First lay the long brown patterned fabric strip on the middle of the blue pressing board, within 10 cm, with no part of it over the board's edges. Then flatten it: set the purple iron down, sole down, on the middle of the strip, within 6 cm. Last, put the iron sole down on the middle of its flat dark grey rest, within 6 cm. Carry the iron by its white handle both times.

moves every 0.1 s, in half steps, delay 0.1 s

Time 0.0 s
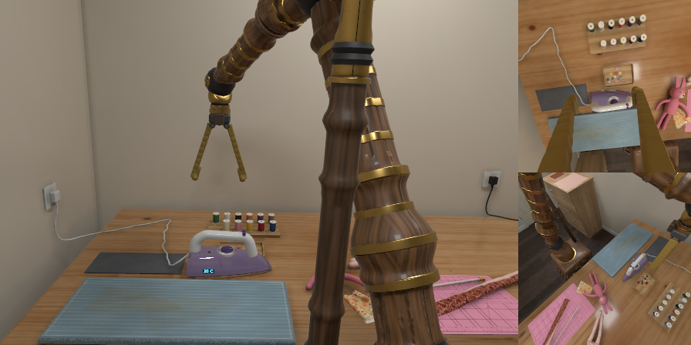C515 R469592555500600500600500504140

hold
R506500497
R515502492500496500496
R535508485500492500500
R557514474500488500492
R576516464500482500500
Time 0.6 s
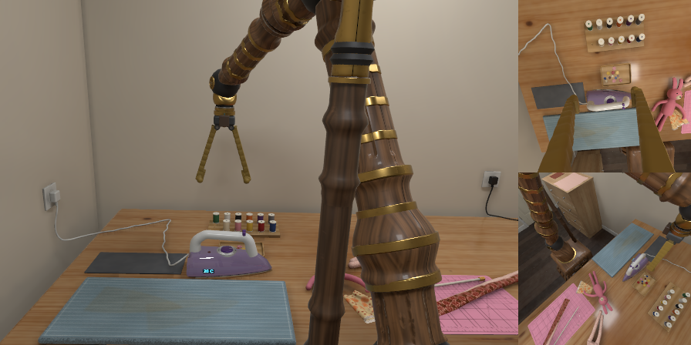C515 R477594552500600500600500510132

R589518458500476500495
R597520455500474500500
R598520453499472497495
R598520453499468497500
R600522454499466497495
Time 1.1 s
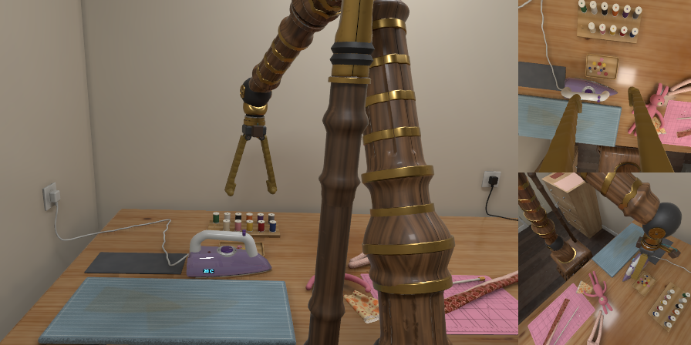C515 R503600540499600500594501535123

R600520454499466497500
R598522453499466497495
R598522453500464496500
R598520453500464496496
R598520453499462497500
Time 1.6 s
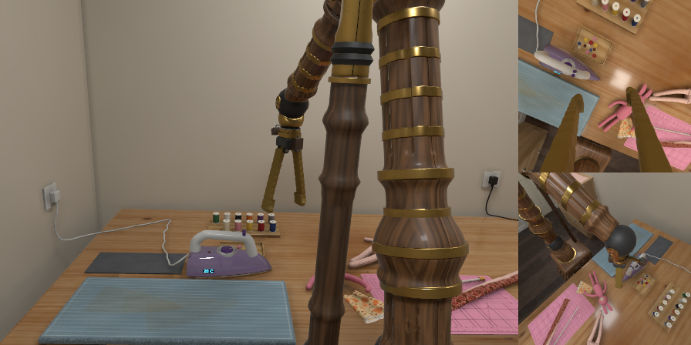C515 R527606528499600500579501562112

R597520455499462497495
R597522455500462496500
R596522457500462496495
R596522457500462496500
R596520457500464496496
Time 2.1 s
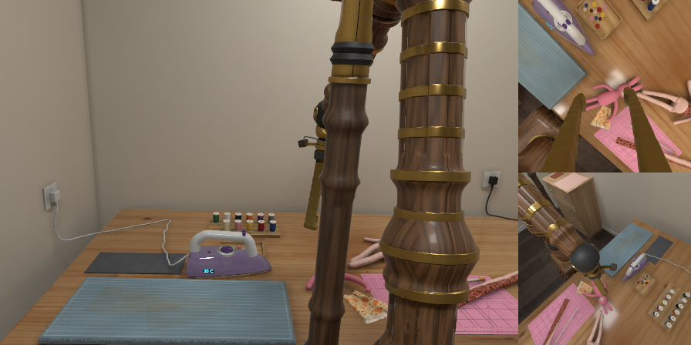C515 R556612514498600501549500587101

R597520455500464496500
R597522455498462495495
R598522453498462495500
R600520454500464496495
R599520456500464496500
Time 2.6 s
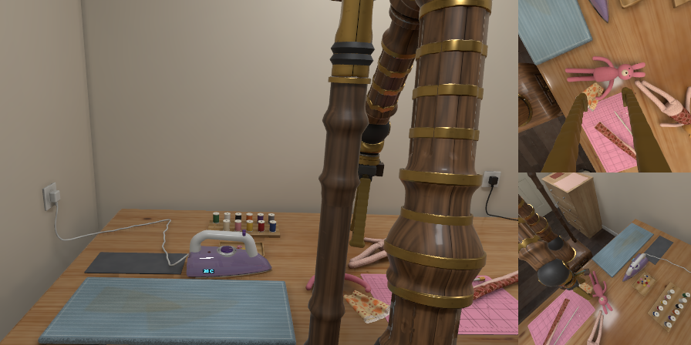C515 R581618503498600501519500598091

R600522454498466495495
R600522454498468495500
R599522456498468495495
R599528456498470495500
R596536457498470495495
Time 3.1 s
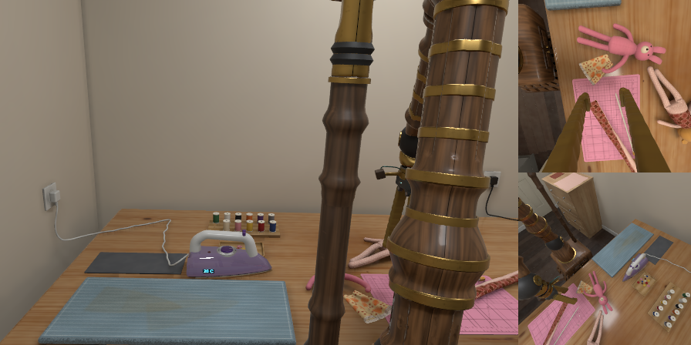C515 R610625489498600501484499599078

R587548461498472495500
R577560467498474495500
R563570473498478495500
R545576479498482495500
R529580488498484495500
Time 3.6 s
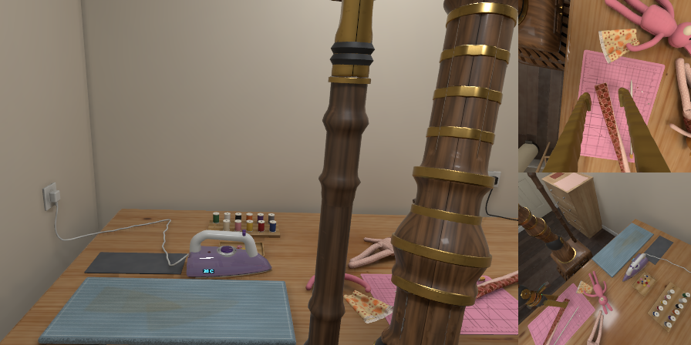C515 R628640481498600501463499593074

R516578495499484497500
R508562498499488497500
R504542500
R502522501501498498500
R500508500
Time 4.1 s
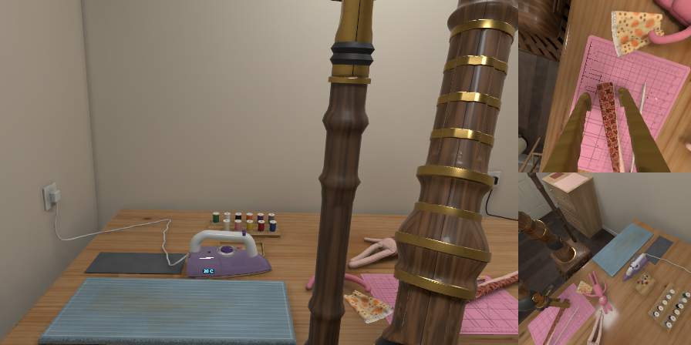C515 R631657479500600500454500589074

hold
hold
R498500499
R496504500
R495506502500500500496
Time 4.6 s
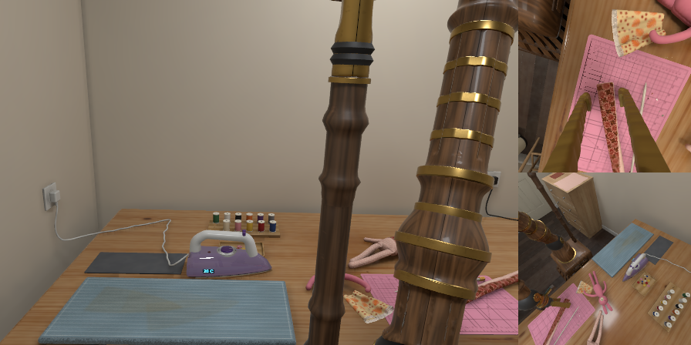C515 R631657479500600500454500589074

R495508502
R493508501500502500500
R492508502
R492508502
R493508501
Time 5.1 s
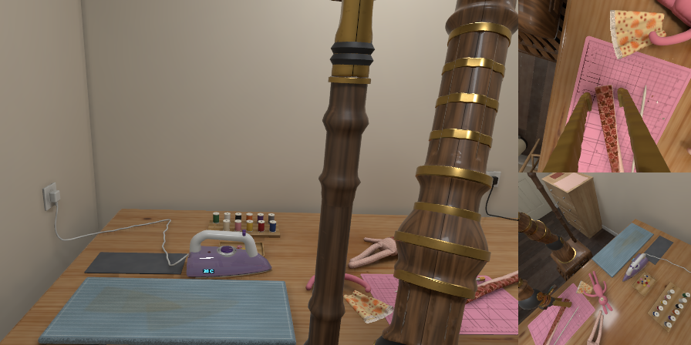C515 R629659480500600500455500589070

R496508500
R498510499
R500510500
R500510500
R500500500500500500497
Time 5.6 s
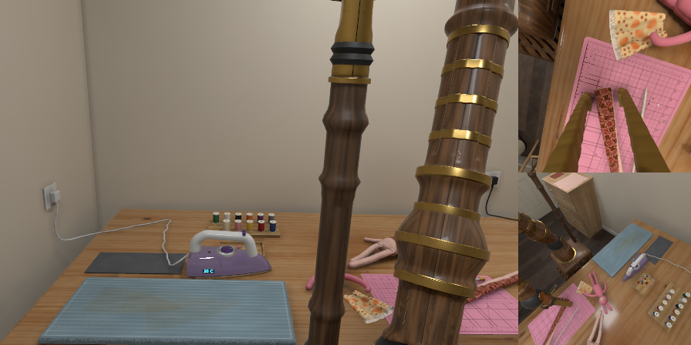C515 R628661480500600500455500589070

hold
hold
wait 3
R500500500500500500490
R500500500500500500490
R500500500500500500460
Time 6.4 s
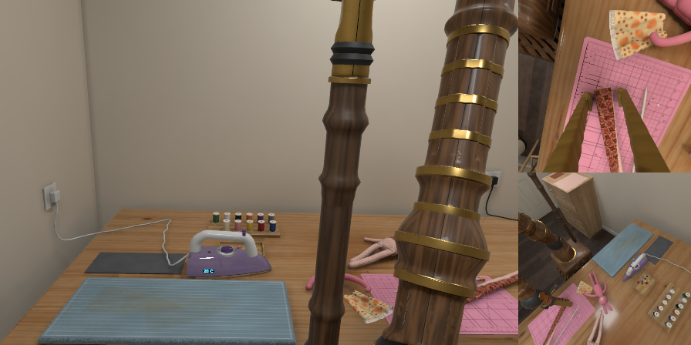C515 R628661480500600500455500589064

R500500500500500500490
R500502500500502500490
R500502500500502500490
R500502500500500500490
R500502500500500500490
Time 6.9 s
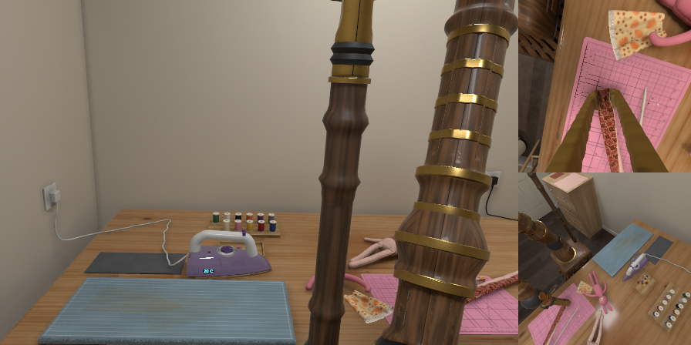C515 R628661480500600500455500589028

R500502500500500500490
R500502500500500500490
R500502500500500500490
R500502500500500500491
R500502500500500500491
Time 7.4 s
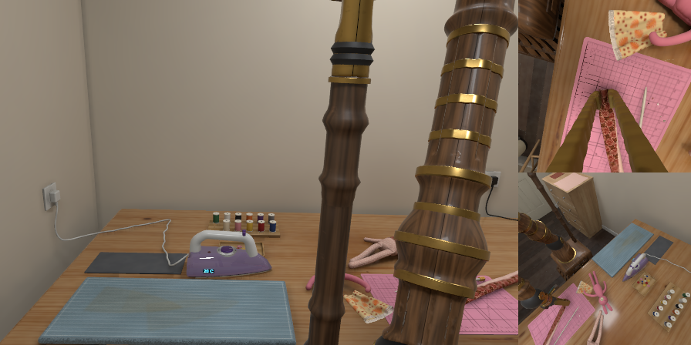C515 R628661480500600500455500589018

R500502500500500500492
R500502500500500500495
hold
hold
hold
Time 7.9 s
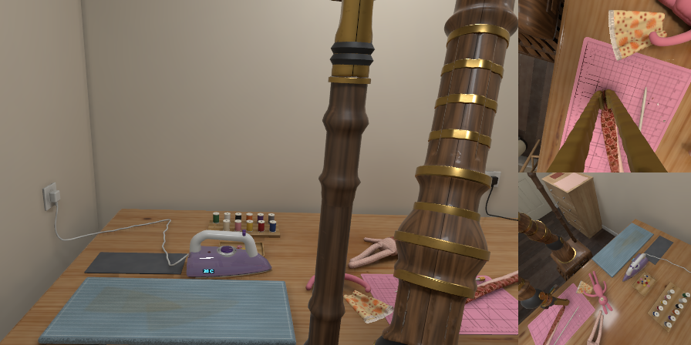C515 R628661480500600500455500589003

hold
hold
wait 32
R500490500
R498476499
R496452498500502500500
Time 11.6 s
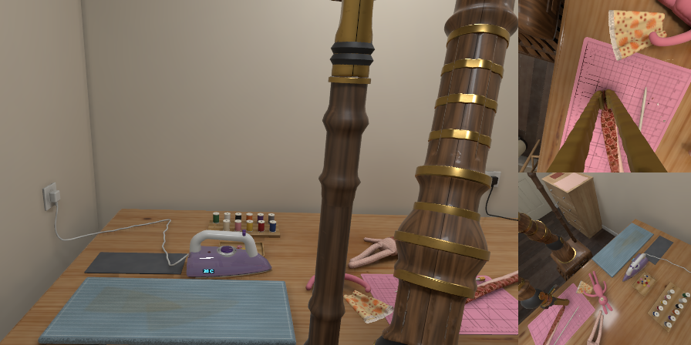C515 R628659480500600500455500589003

R496430500
R493408501500502500500
R491396500499504502500
R491392500499506502500
R493392501
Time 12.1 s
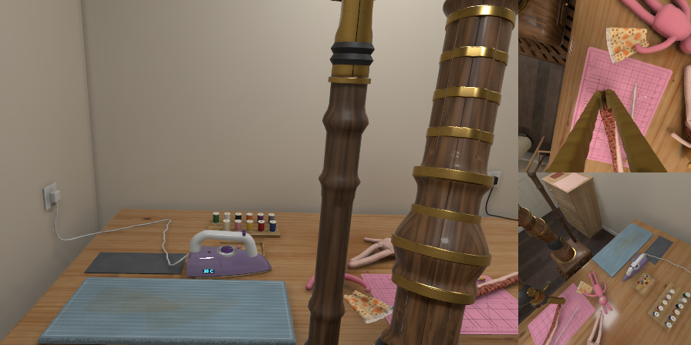C515 R627637480500600501458499591003

R491390500497504501500
R491390500497506501500
R493392501496506503500
R492392498494506503500
R492392498491506504500
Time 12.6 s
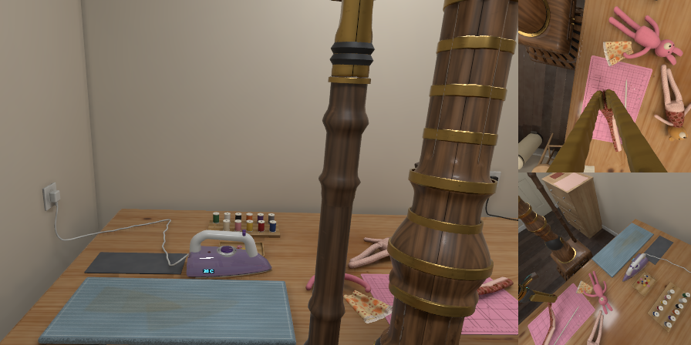C515 R624607479500600499462501593003

R491390500490506506500
R491390500487506507500
R491392500485508508500
R491392500485508508500
R491392500485506506500
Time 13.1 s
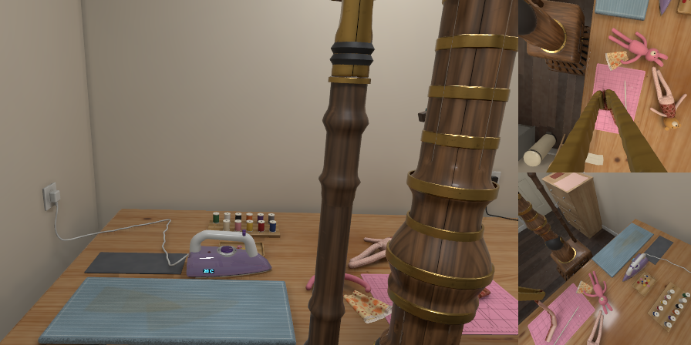C515 R622580479496600491468507594003

R486392501486506504500
R480392503488506505500
R473394504488506505500
R463400505487508502500
R447410510488508500500
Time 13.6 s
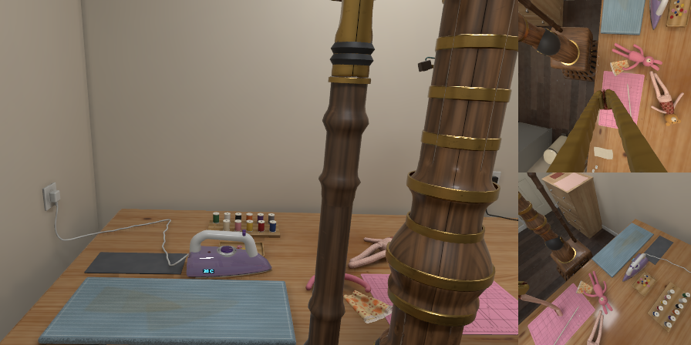C515 R617550479492598482473515595003

R432420513489508499500
R416440516491510495500
R404464518493510496500
R395486520495508497500
R392502519496506495500
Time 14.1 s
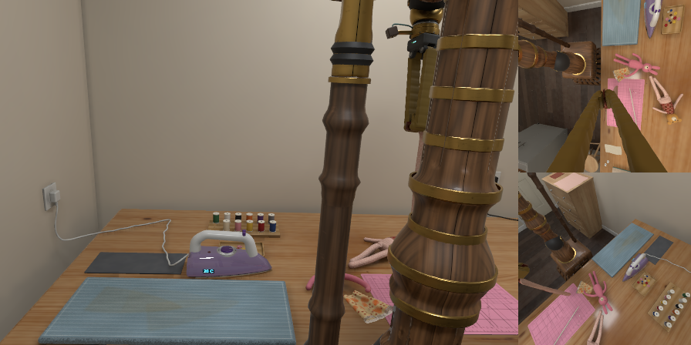C515 R597531482495597475482524595003

R390512513497506494500
R391516509497508496500
R392518502499508497500
R393522496500506496500
R394526490500506496500
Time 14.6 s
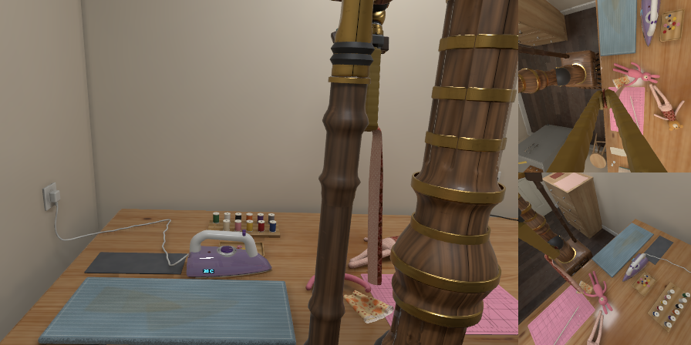C515 R568533485502596472489528595003

R395530484500506496500
R395532479502504496500
R397534476502504496500
R397536476504506497500
R397538476504506500500
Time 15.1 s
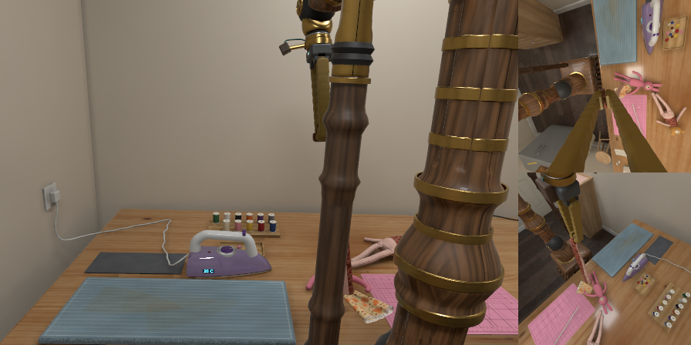C515 R540541480510596474495527596003

R398542478506504501500
R398542483506502501500
R398544487510502503500
R398546490511502506500
R397548492513500509500
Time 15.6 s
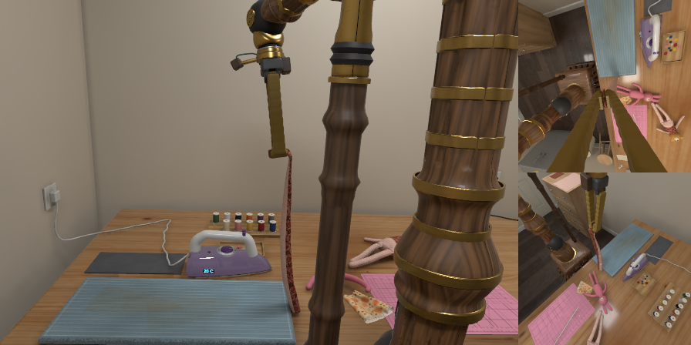C515 R509552474513597481498519598003

R398550495515500510500
R400552496514502512500
R401556498513502514500
R402558499513500514500
R405562498511500513500
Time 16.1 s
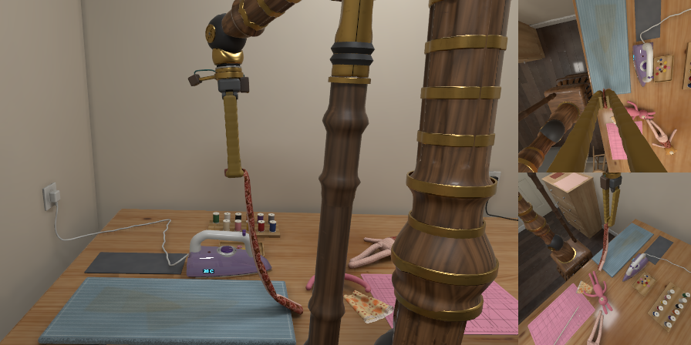C515 R482566473507600494497506600003

R410568499508500511500
R411570500506500510500
R414574499504500509500
R419578499
R421582498
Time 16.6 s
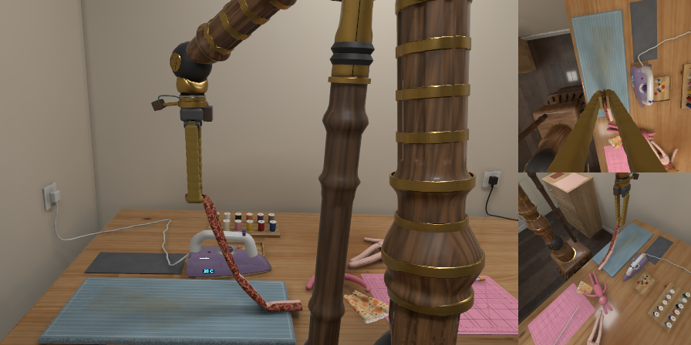C515 R459585472502600500497500600003

R423584499
R426588498
R430590498
R430588498
R430588498
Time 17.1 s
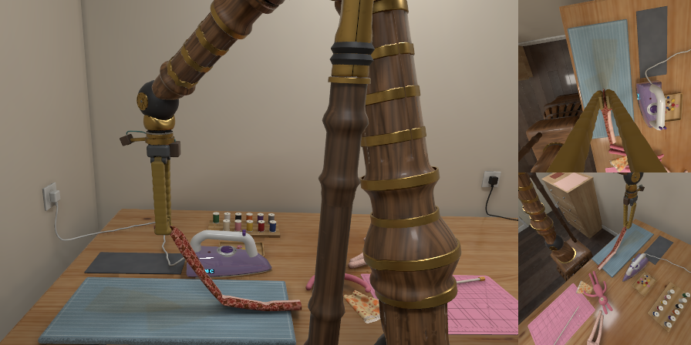C515 R441605472501600500497500600003

R430588498
R430588498
R431590497
R431588497
R428586497
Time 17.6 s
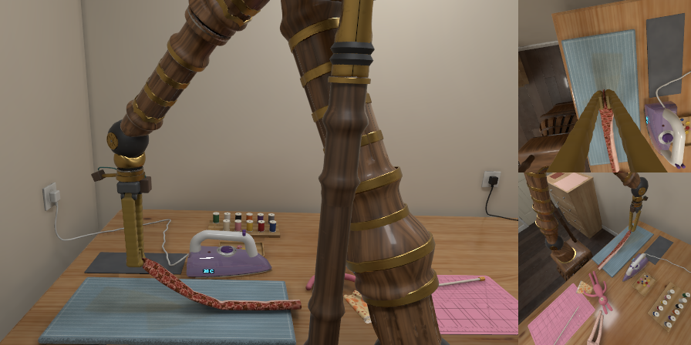C515 R420631471501600500497500600003

R430584498
R437576498
R440562497
R444548499
R450540500
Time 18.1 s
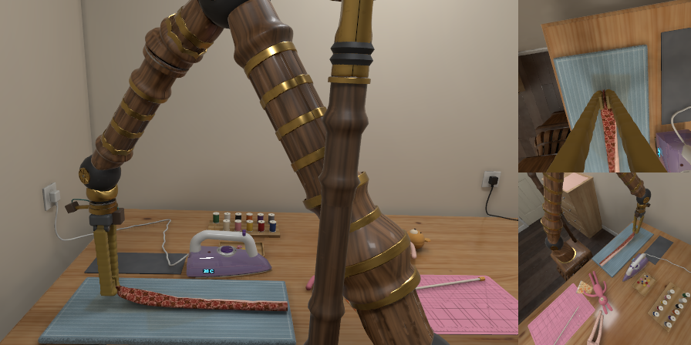C515 R402651471501600500497500600003

R461528497
R474516497
R487508500
hold
hold
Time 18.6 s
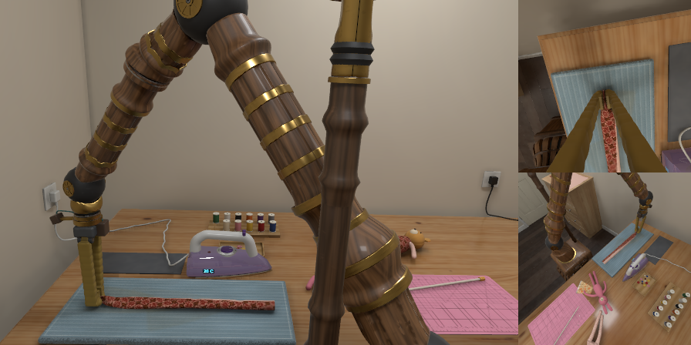C515 R395656471501600500497500600003

hold
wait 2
R500498500500500500540
R500498500500500500540
R500500500500500500540
R500500500500500500540
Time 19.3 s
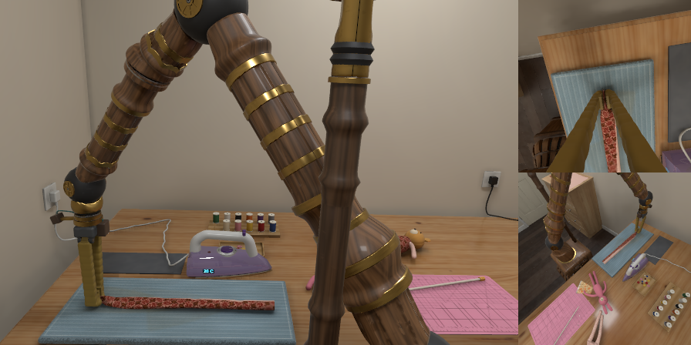C515 R394656471500600500497500600003

R500500500500500500540
R500498500500500500540
R500500500500500500533
hold
hold
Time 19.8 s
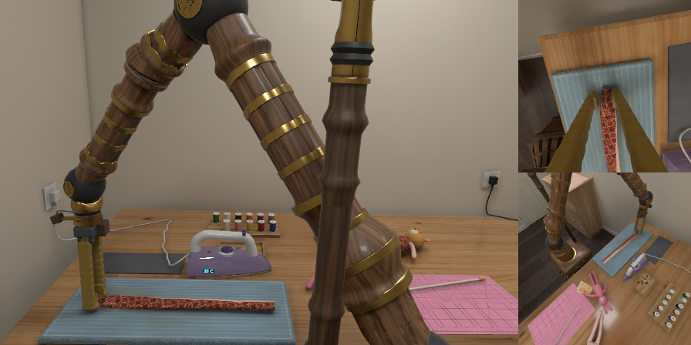C515 R394656471500600500497500600043

hold
hold
hold
R502488501
R502474501
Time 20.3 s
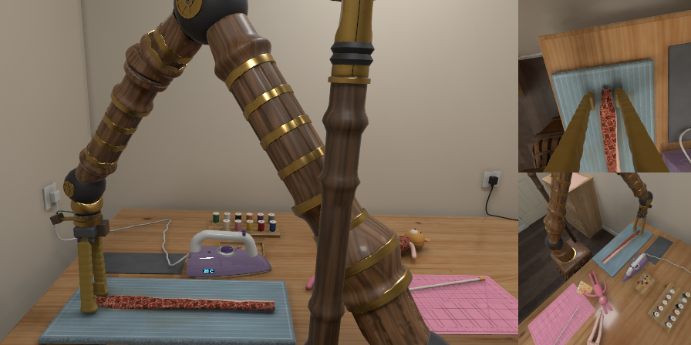C515 R395655471500600500497500600054

R505454503500500500503
R511436508
R528422520
R546420532500500500505
R564432542
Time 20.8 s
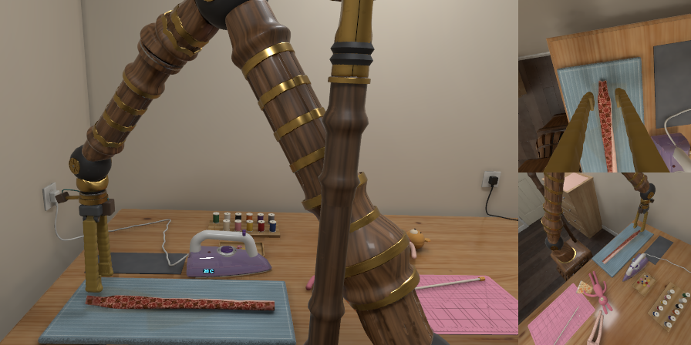C515 R399640474499600500497500600058

R575448550
R581458556501498498500
R583458557501498498503
R583460557
R584462555
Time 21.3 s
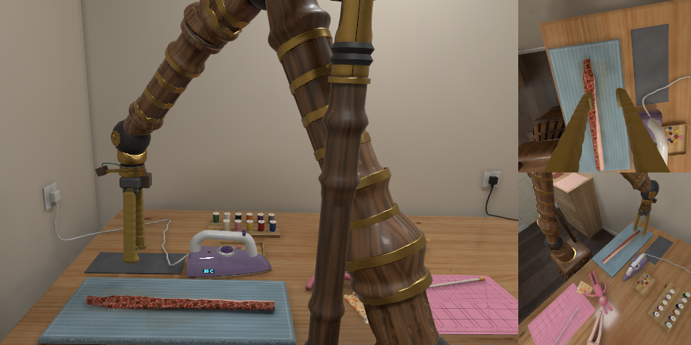C515 R420626488498600500496500600062

R583462557
R583460557502500496503
R583464557
R583466557
R585476558
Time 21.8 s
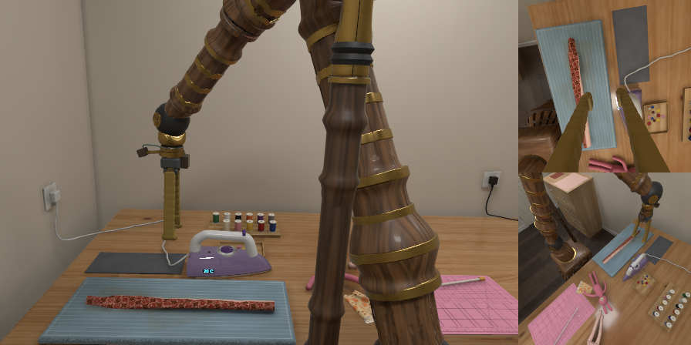C515 R445615505498600499496500600065

R585484558
R581492556
R574502552
R571512550
R567518548
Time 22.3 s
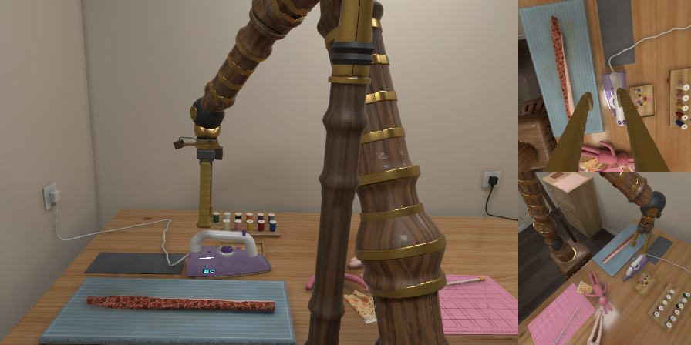C515 R467614520499600499496501600065

R563520543
R557522538
R542516527
R525510516
R511504508
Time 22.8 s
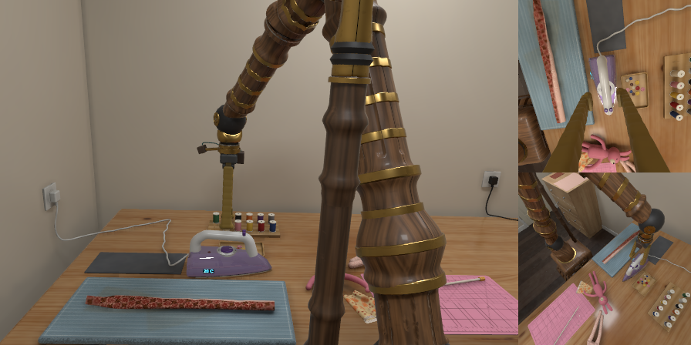C515 R480619528499600500496500600065

hold
R500500500
hold
hold
R497506501
R496516503500500500497
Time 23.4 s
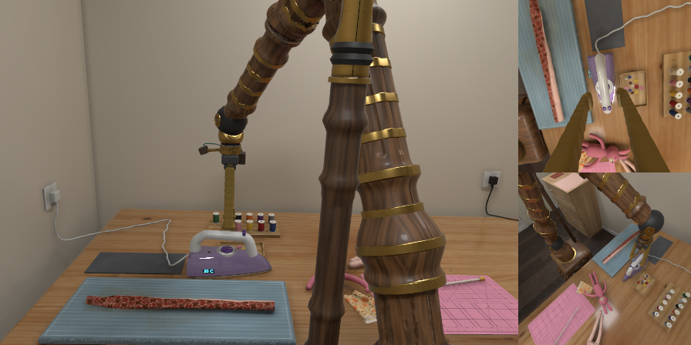C515 R480619529500600500496500600065

R496534503
R496546503
R496552503
R499550502500500500487
R500538500
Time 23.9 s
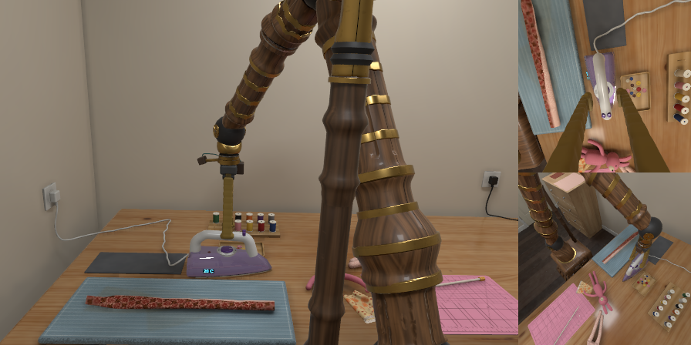C515 R479631529500600500496500600060

R501522498
R500510500
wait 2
R500498500500500500460
R500498500500500500460
R500500500500500500460
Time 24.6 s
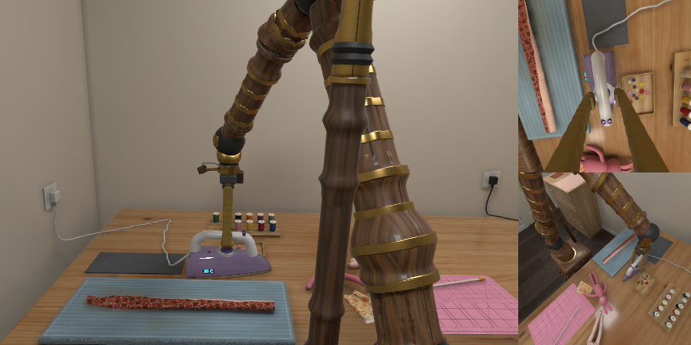C515 R480635529500600500496500600052

hold
R500500500500500500460
R500498500500500500460
R500498500500500500466
hold
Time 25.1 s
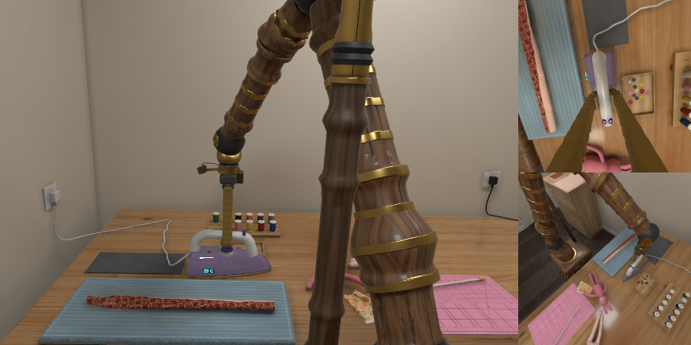C515 R480635529500600500496500600026

hold
hold
hold
hold
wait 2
R500488500
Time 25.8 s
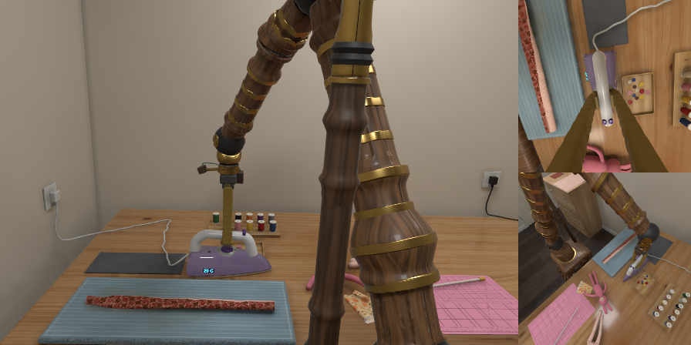C515 R480635529500600500496500600026

R500472500
R498444499
R496422495502502501500
R487404474
R475406450
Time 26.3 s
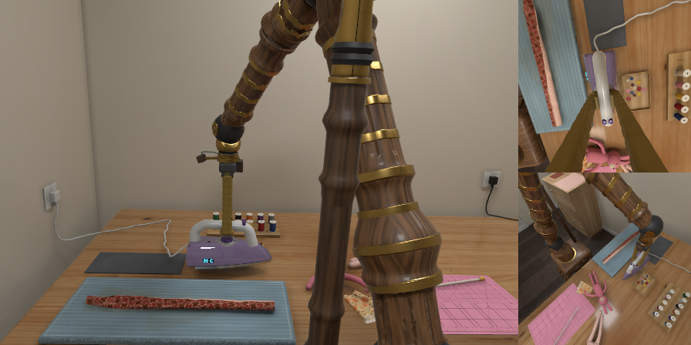C515 R478621527501600500497500600026

R462436424
R453470406501502503500
R452486401
R452488401
R452492401
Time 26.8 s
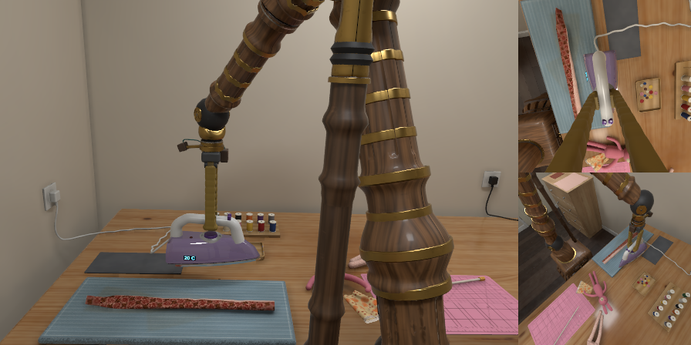C515 R467613505500600501498499600026

R450492400497502501500
R451494398
R453496402
R458512414
R465528431
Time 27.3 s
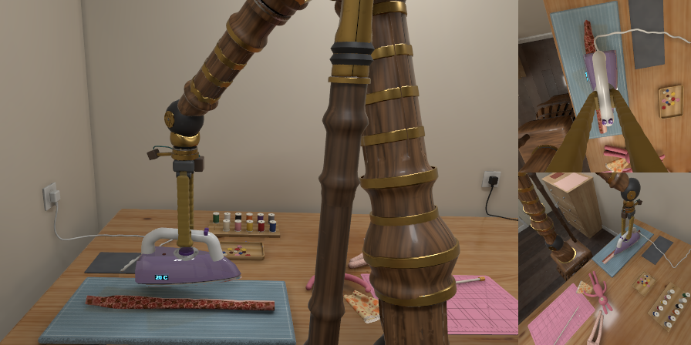C515 R454614479500600501499499600026

R480546457
R492556482
R499548497
R502530501
R502518501
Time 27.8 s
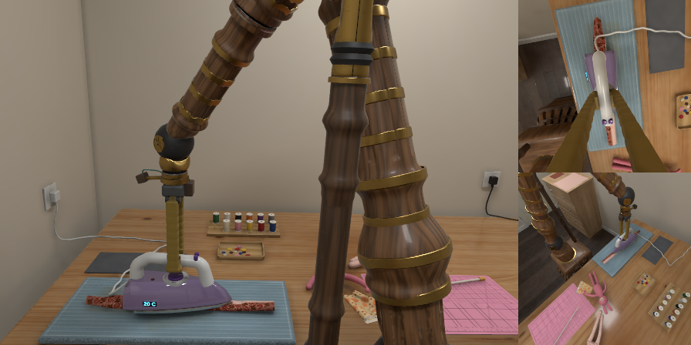C515 R450628471500600500499500600026

R500510500
R500500500
hold
hold
R500492500
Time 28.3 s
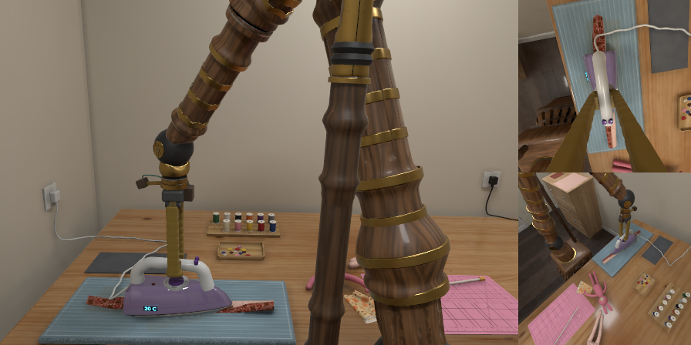C515 R450630471500600500499500600026

hold
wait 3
R500500500500500500528
hold
hold
hold
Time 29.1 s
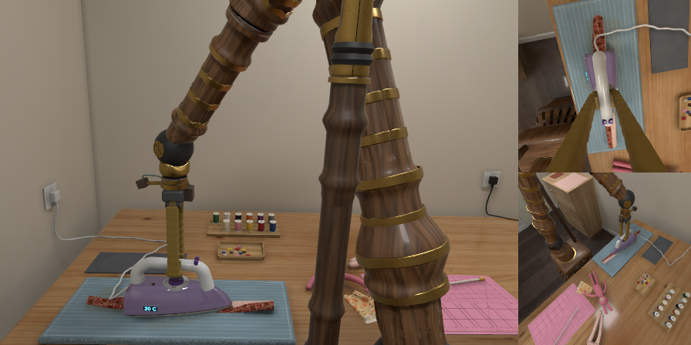C515 R450630471500600500499500600026

hold
hold
hold
hold
hold
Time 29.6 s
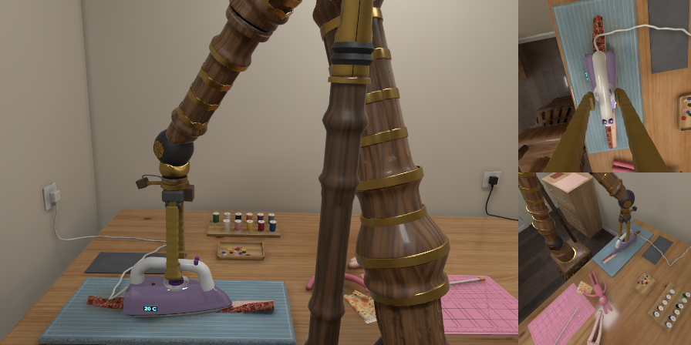C515 R450630471500600500499500600054

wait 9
R500498500500500500460
R500498500500500500460
R500500500500500500460
hold
R500500500500500500460
R500498500500500500460
R500498500500500500467
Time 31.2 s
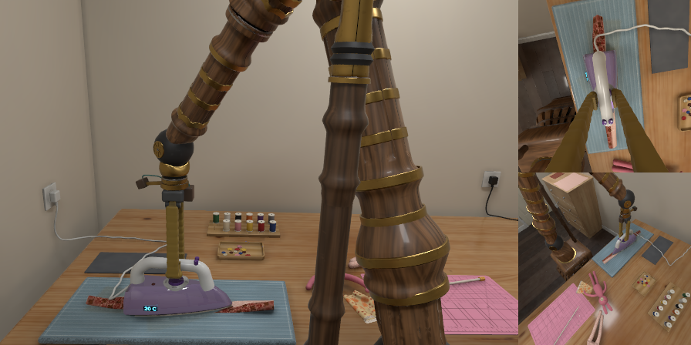C515 R450630471500600500499500600029

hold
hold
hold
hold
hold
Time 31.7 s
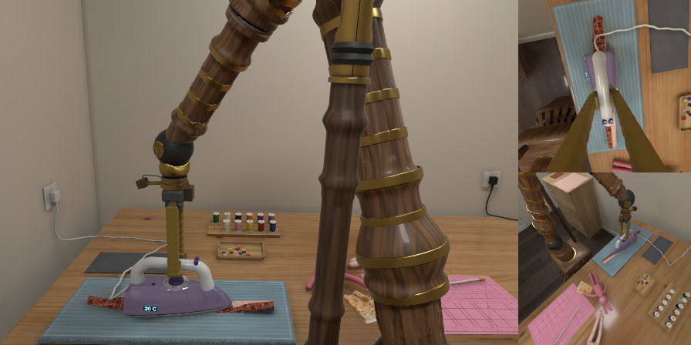C515 R450630471500600500499500600026

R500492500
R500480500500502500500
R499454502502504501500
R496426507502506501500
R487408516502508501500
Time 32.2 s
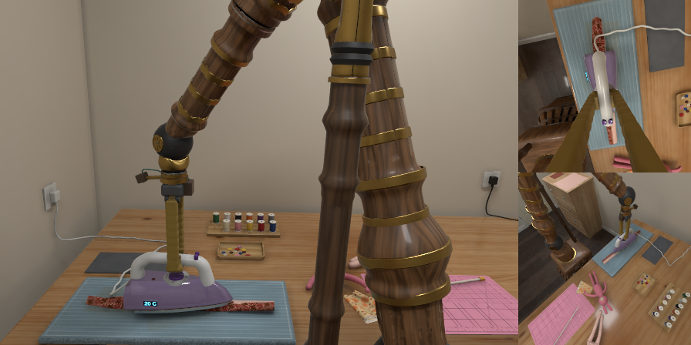C515 R450622471500600500502500600030

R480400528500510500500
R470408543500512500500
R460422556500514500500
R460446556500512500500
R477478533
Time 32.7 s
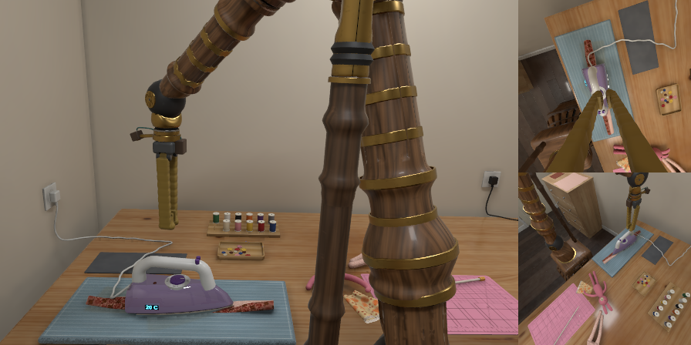C515 R443601482500600500512500599004

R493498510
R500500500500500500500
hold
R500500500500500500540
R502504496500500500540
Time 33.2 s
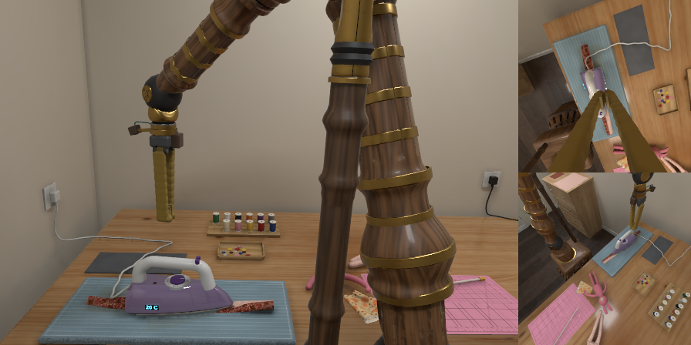C515 R441599485500600500514500599000

R507510492500498500540
R513518484500496500540
R518526480500494500540
R521530477500492500540
R522532476500492500540
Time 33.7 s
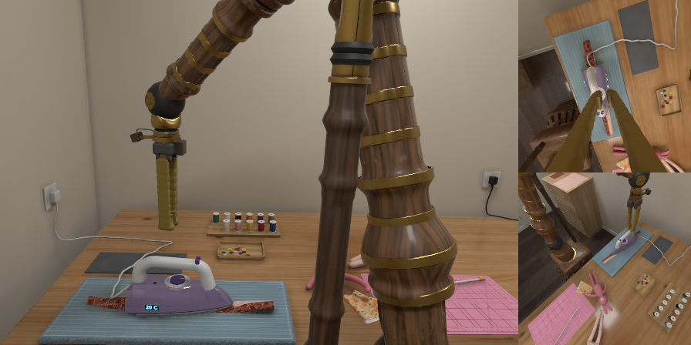C515 R445605480500600500509500600021

R520532477500492500540
R520532477500492500532
R520534477500492500500
R518536480500494500511
R512540486
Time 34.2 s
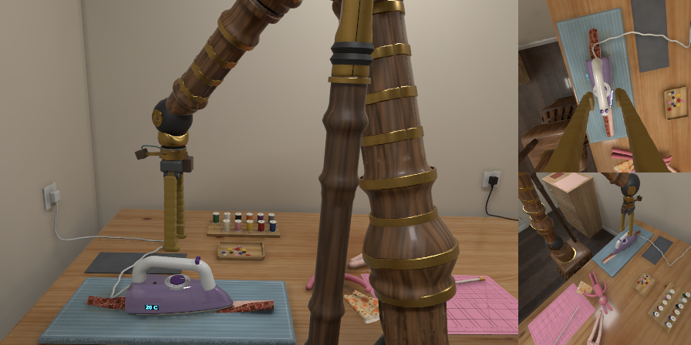C515 R449613474500600500503500600061

R509548491498498499493
R506554494
R502556496500500500493
R500546500
R500532500
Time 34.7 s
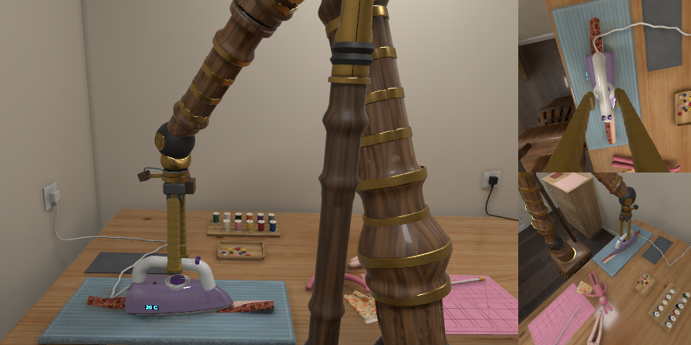C515 R451628473500600500502500600054

R500516500
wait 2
R500500500500500500460
R500500500500500500460
R500500500500500500460
hold
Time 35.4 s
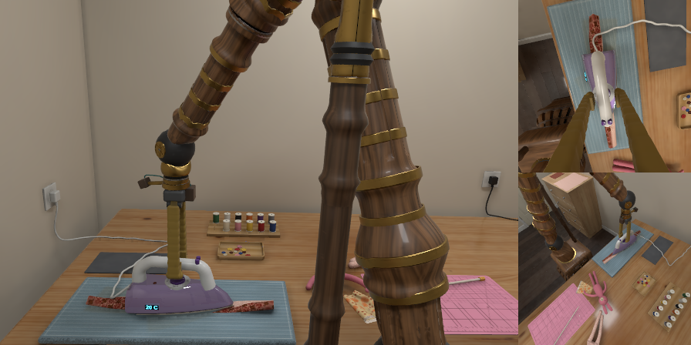C515 R451631473500600500502500600054

hold
R500498500500500500460
R500498500500500500460
R500500500500500500466
hold
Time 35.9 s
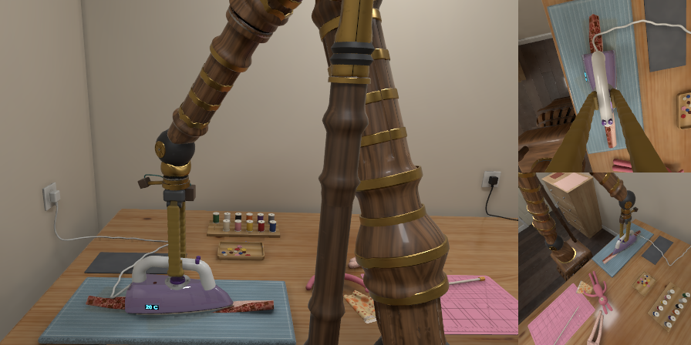C515 R451631473500600500501500600027

hold
hold
hold
hold
hold
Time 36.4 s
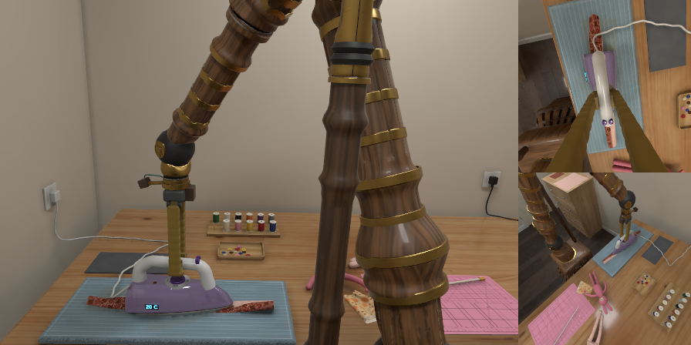C515 R451631473500600500501500600026

R500490500
R500476500500502500500
R499450502500504500500
R497424505502506501500
R489398517501508503500
R478392527501510503500
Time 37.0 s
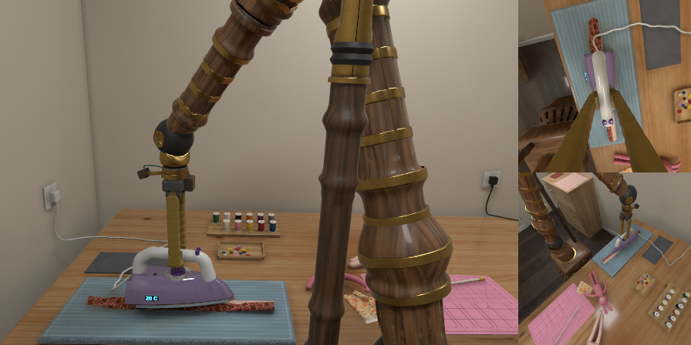C515 R451620473501600500505500600026

R467400544502510501500
R458414557502512501500
R449430568501512503500
R443442576503512504500
R441450579504514502500
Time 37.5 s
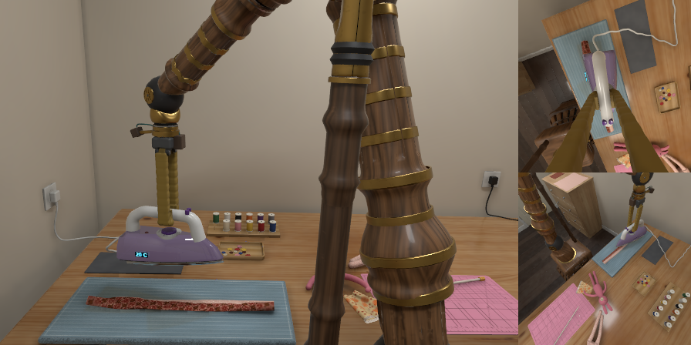C515 R440598488501600498516501599026

R440454581504512502500
R440456581503512504500
R440456581503512504500
R442456582504512502500
R442458582504510502500
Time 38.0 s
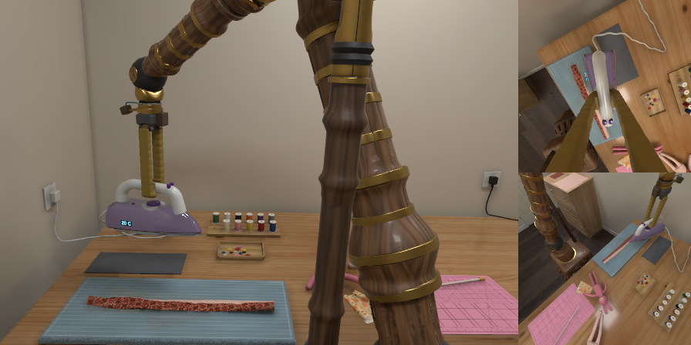C515 R424586510501600499528501596026

R441456579503510504500
R441458579501510503500
R440466581504510502500
R441484579504508502500
R451522560503496504500
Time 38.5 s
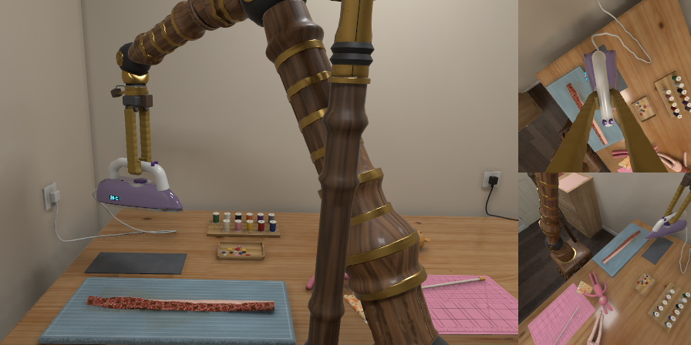C515 R407578532501600499537500593026

R466566538501482503500
R482590513502474501500
R497596494501472498500
R503598486501472498500
R504598484498472499500
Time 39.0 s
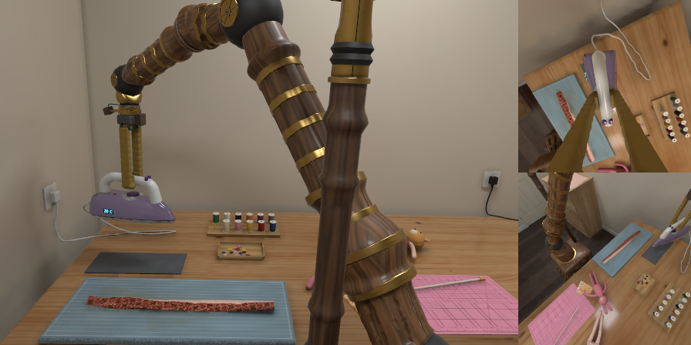C515 R401600539500600501518499598026

R502596483498472499500
R501594485499476497500
R502582488499484497500
R502566492498490499500
R502542496
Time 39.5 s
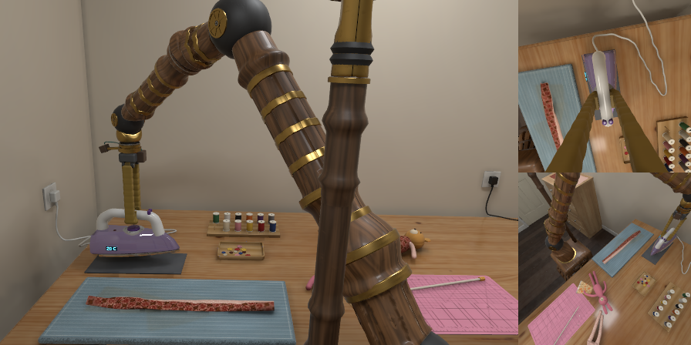C515 R401626535500600501497499600026

R502526496
R501514498
R501508498
R503500499
hold
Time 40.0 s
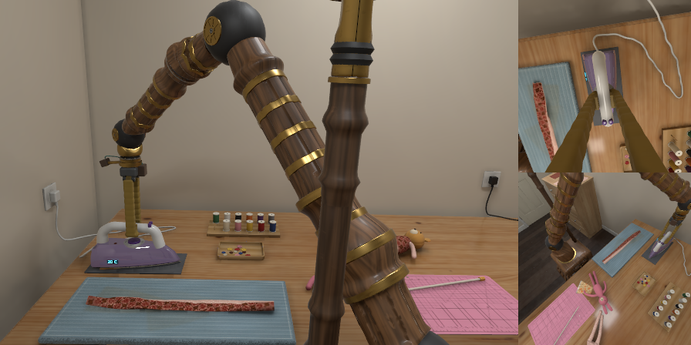C515 R401634535500600500496500600026

hold
R500492500500500500500
hold
hold
hold
R500500500500500500530
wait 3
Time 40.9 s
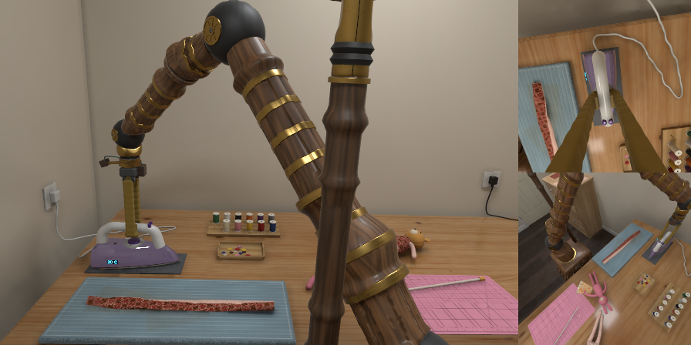C515 R401634535500600501496499600026

hold
R503500499
hold
hold
R500498500
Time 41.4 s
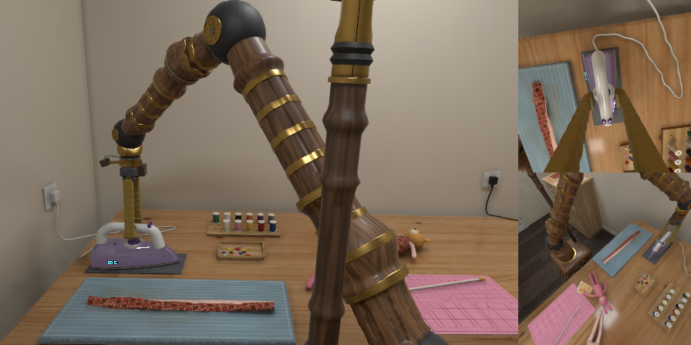C515 R401634535500600501496499600056

R500490500
R500476500498500499500
R500452500
R500428500
R500408500
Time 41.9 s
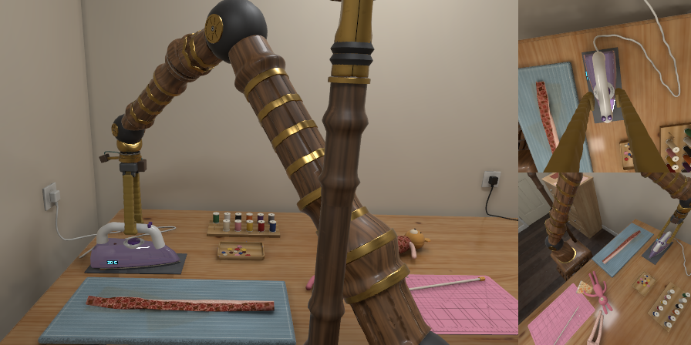C515 R401628535500600500496500600056

R500406500
R500414500
R500434500
R500454500
R501474498
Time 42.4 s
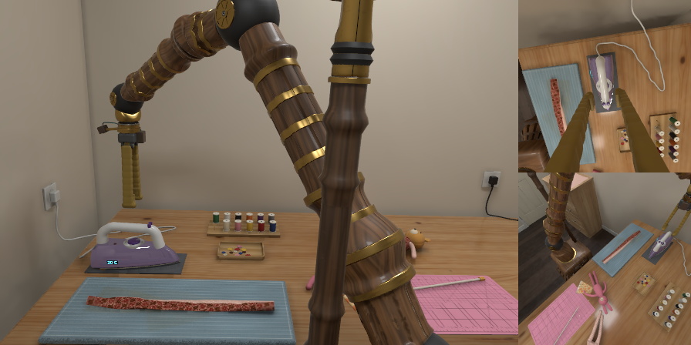C515 R401604535500600500496500600056

R500488500
hold
hold
hold
hold
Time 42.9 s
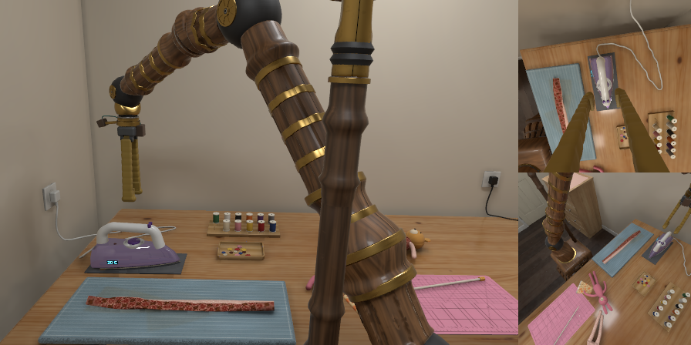C515 R401602535500600500496500600056

hold
hold
hold
hold
hold
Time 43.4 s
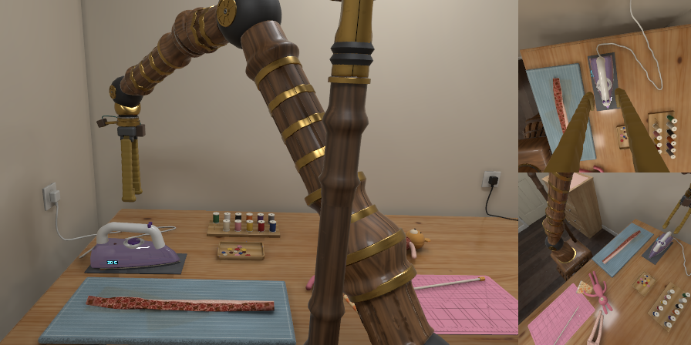C515 R401602535500600500496500600056

done
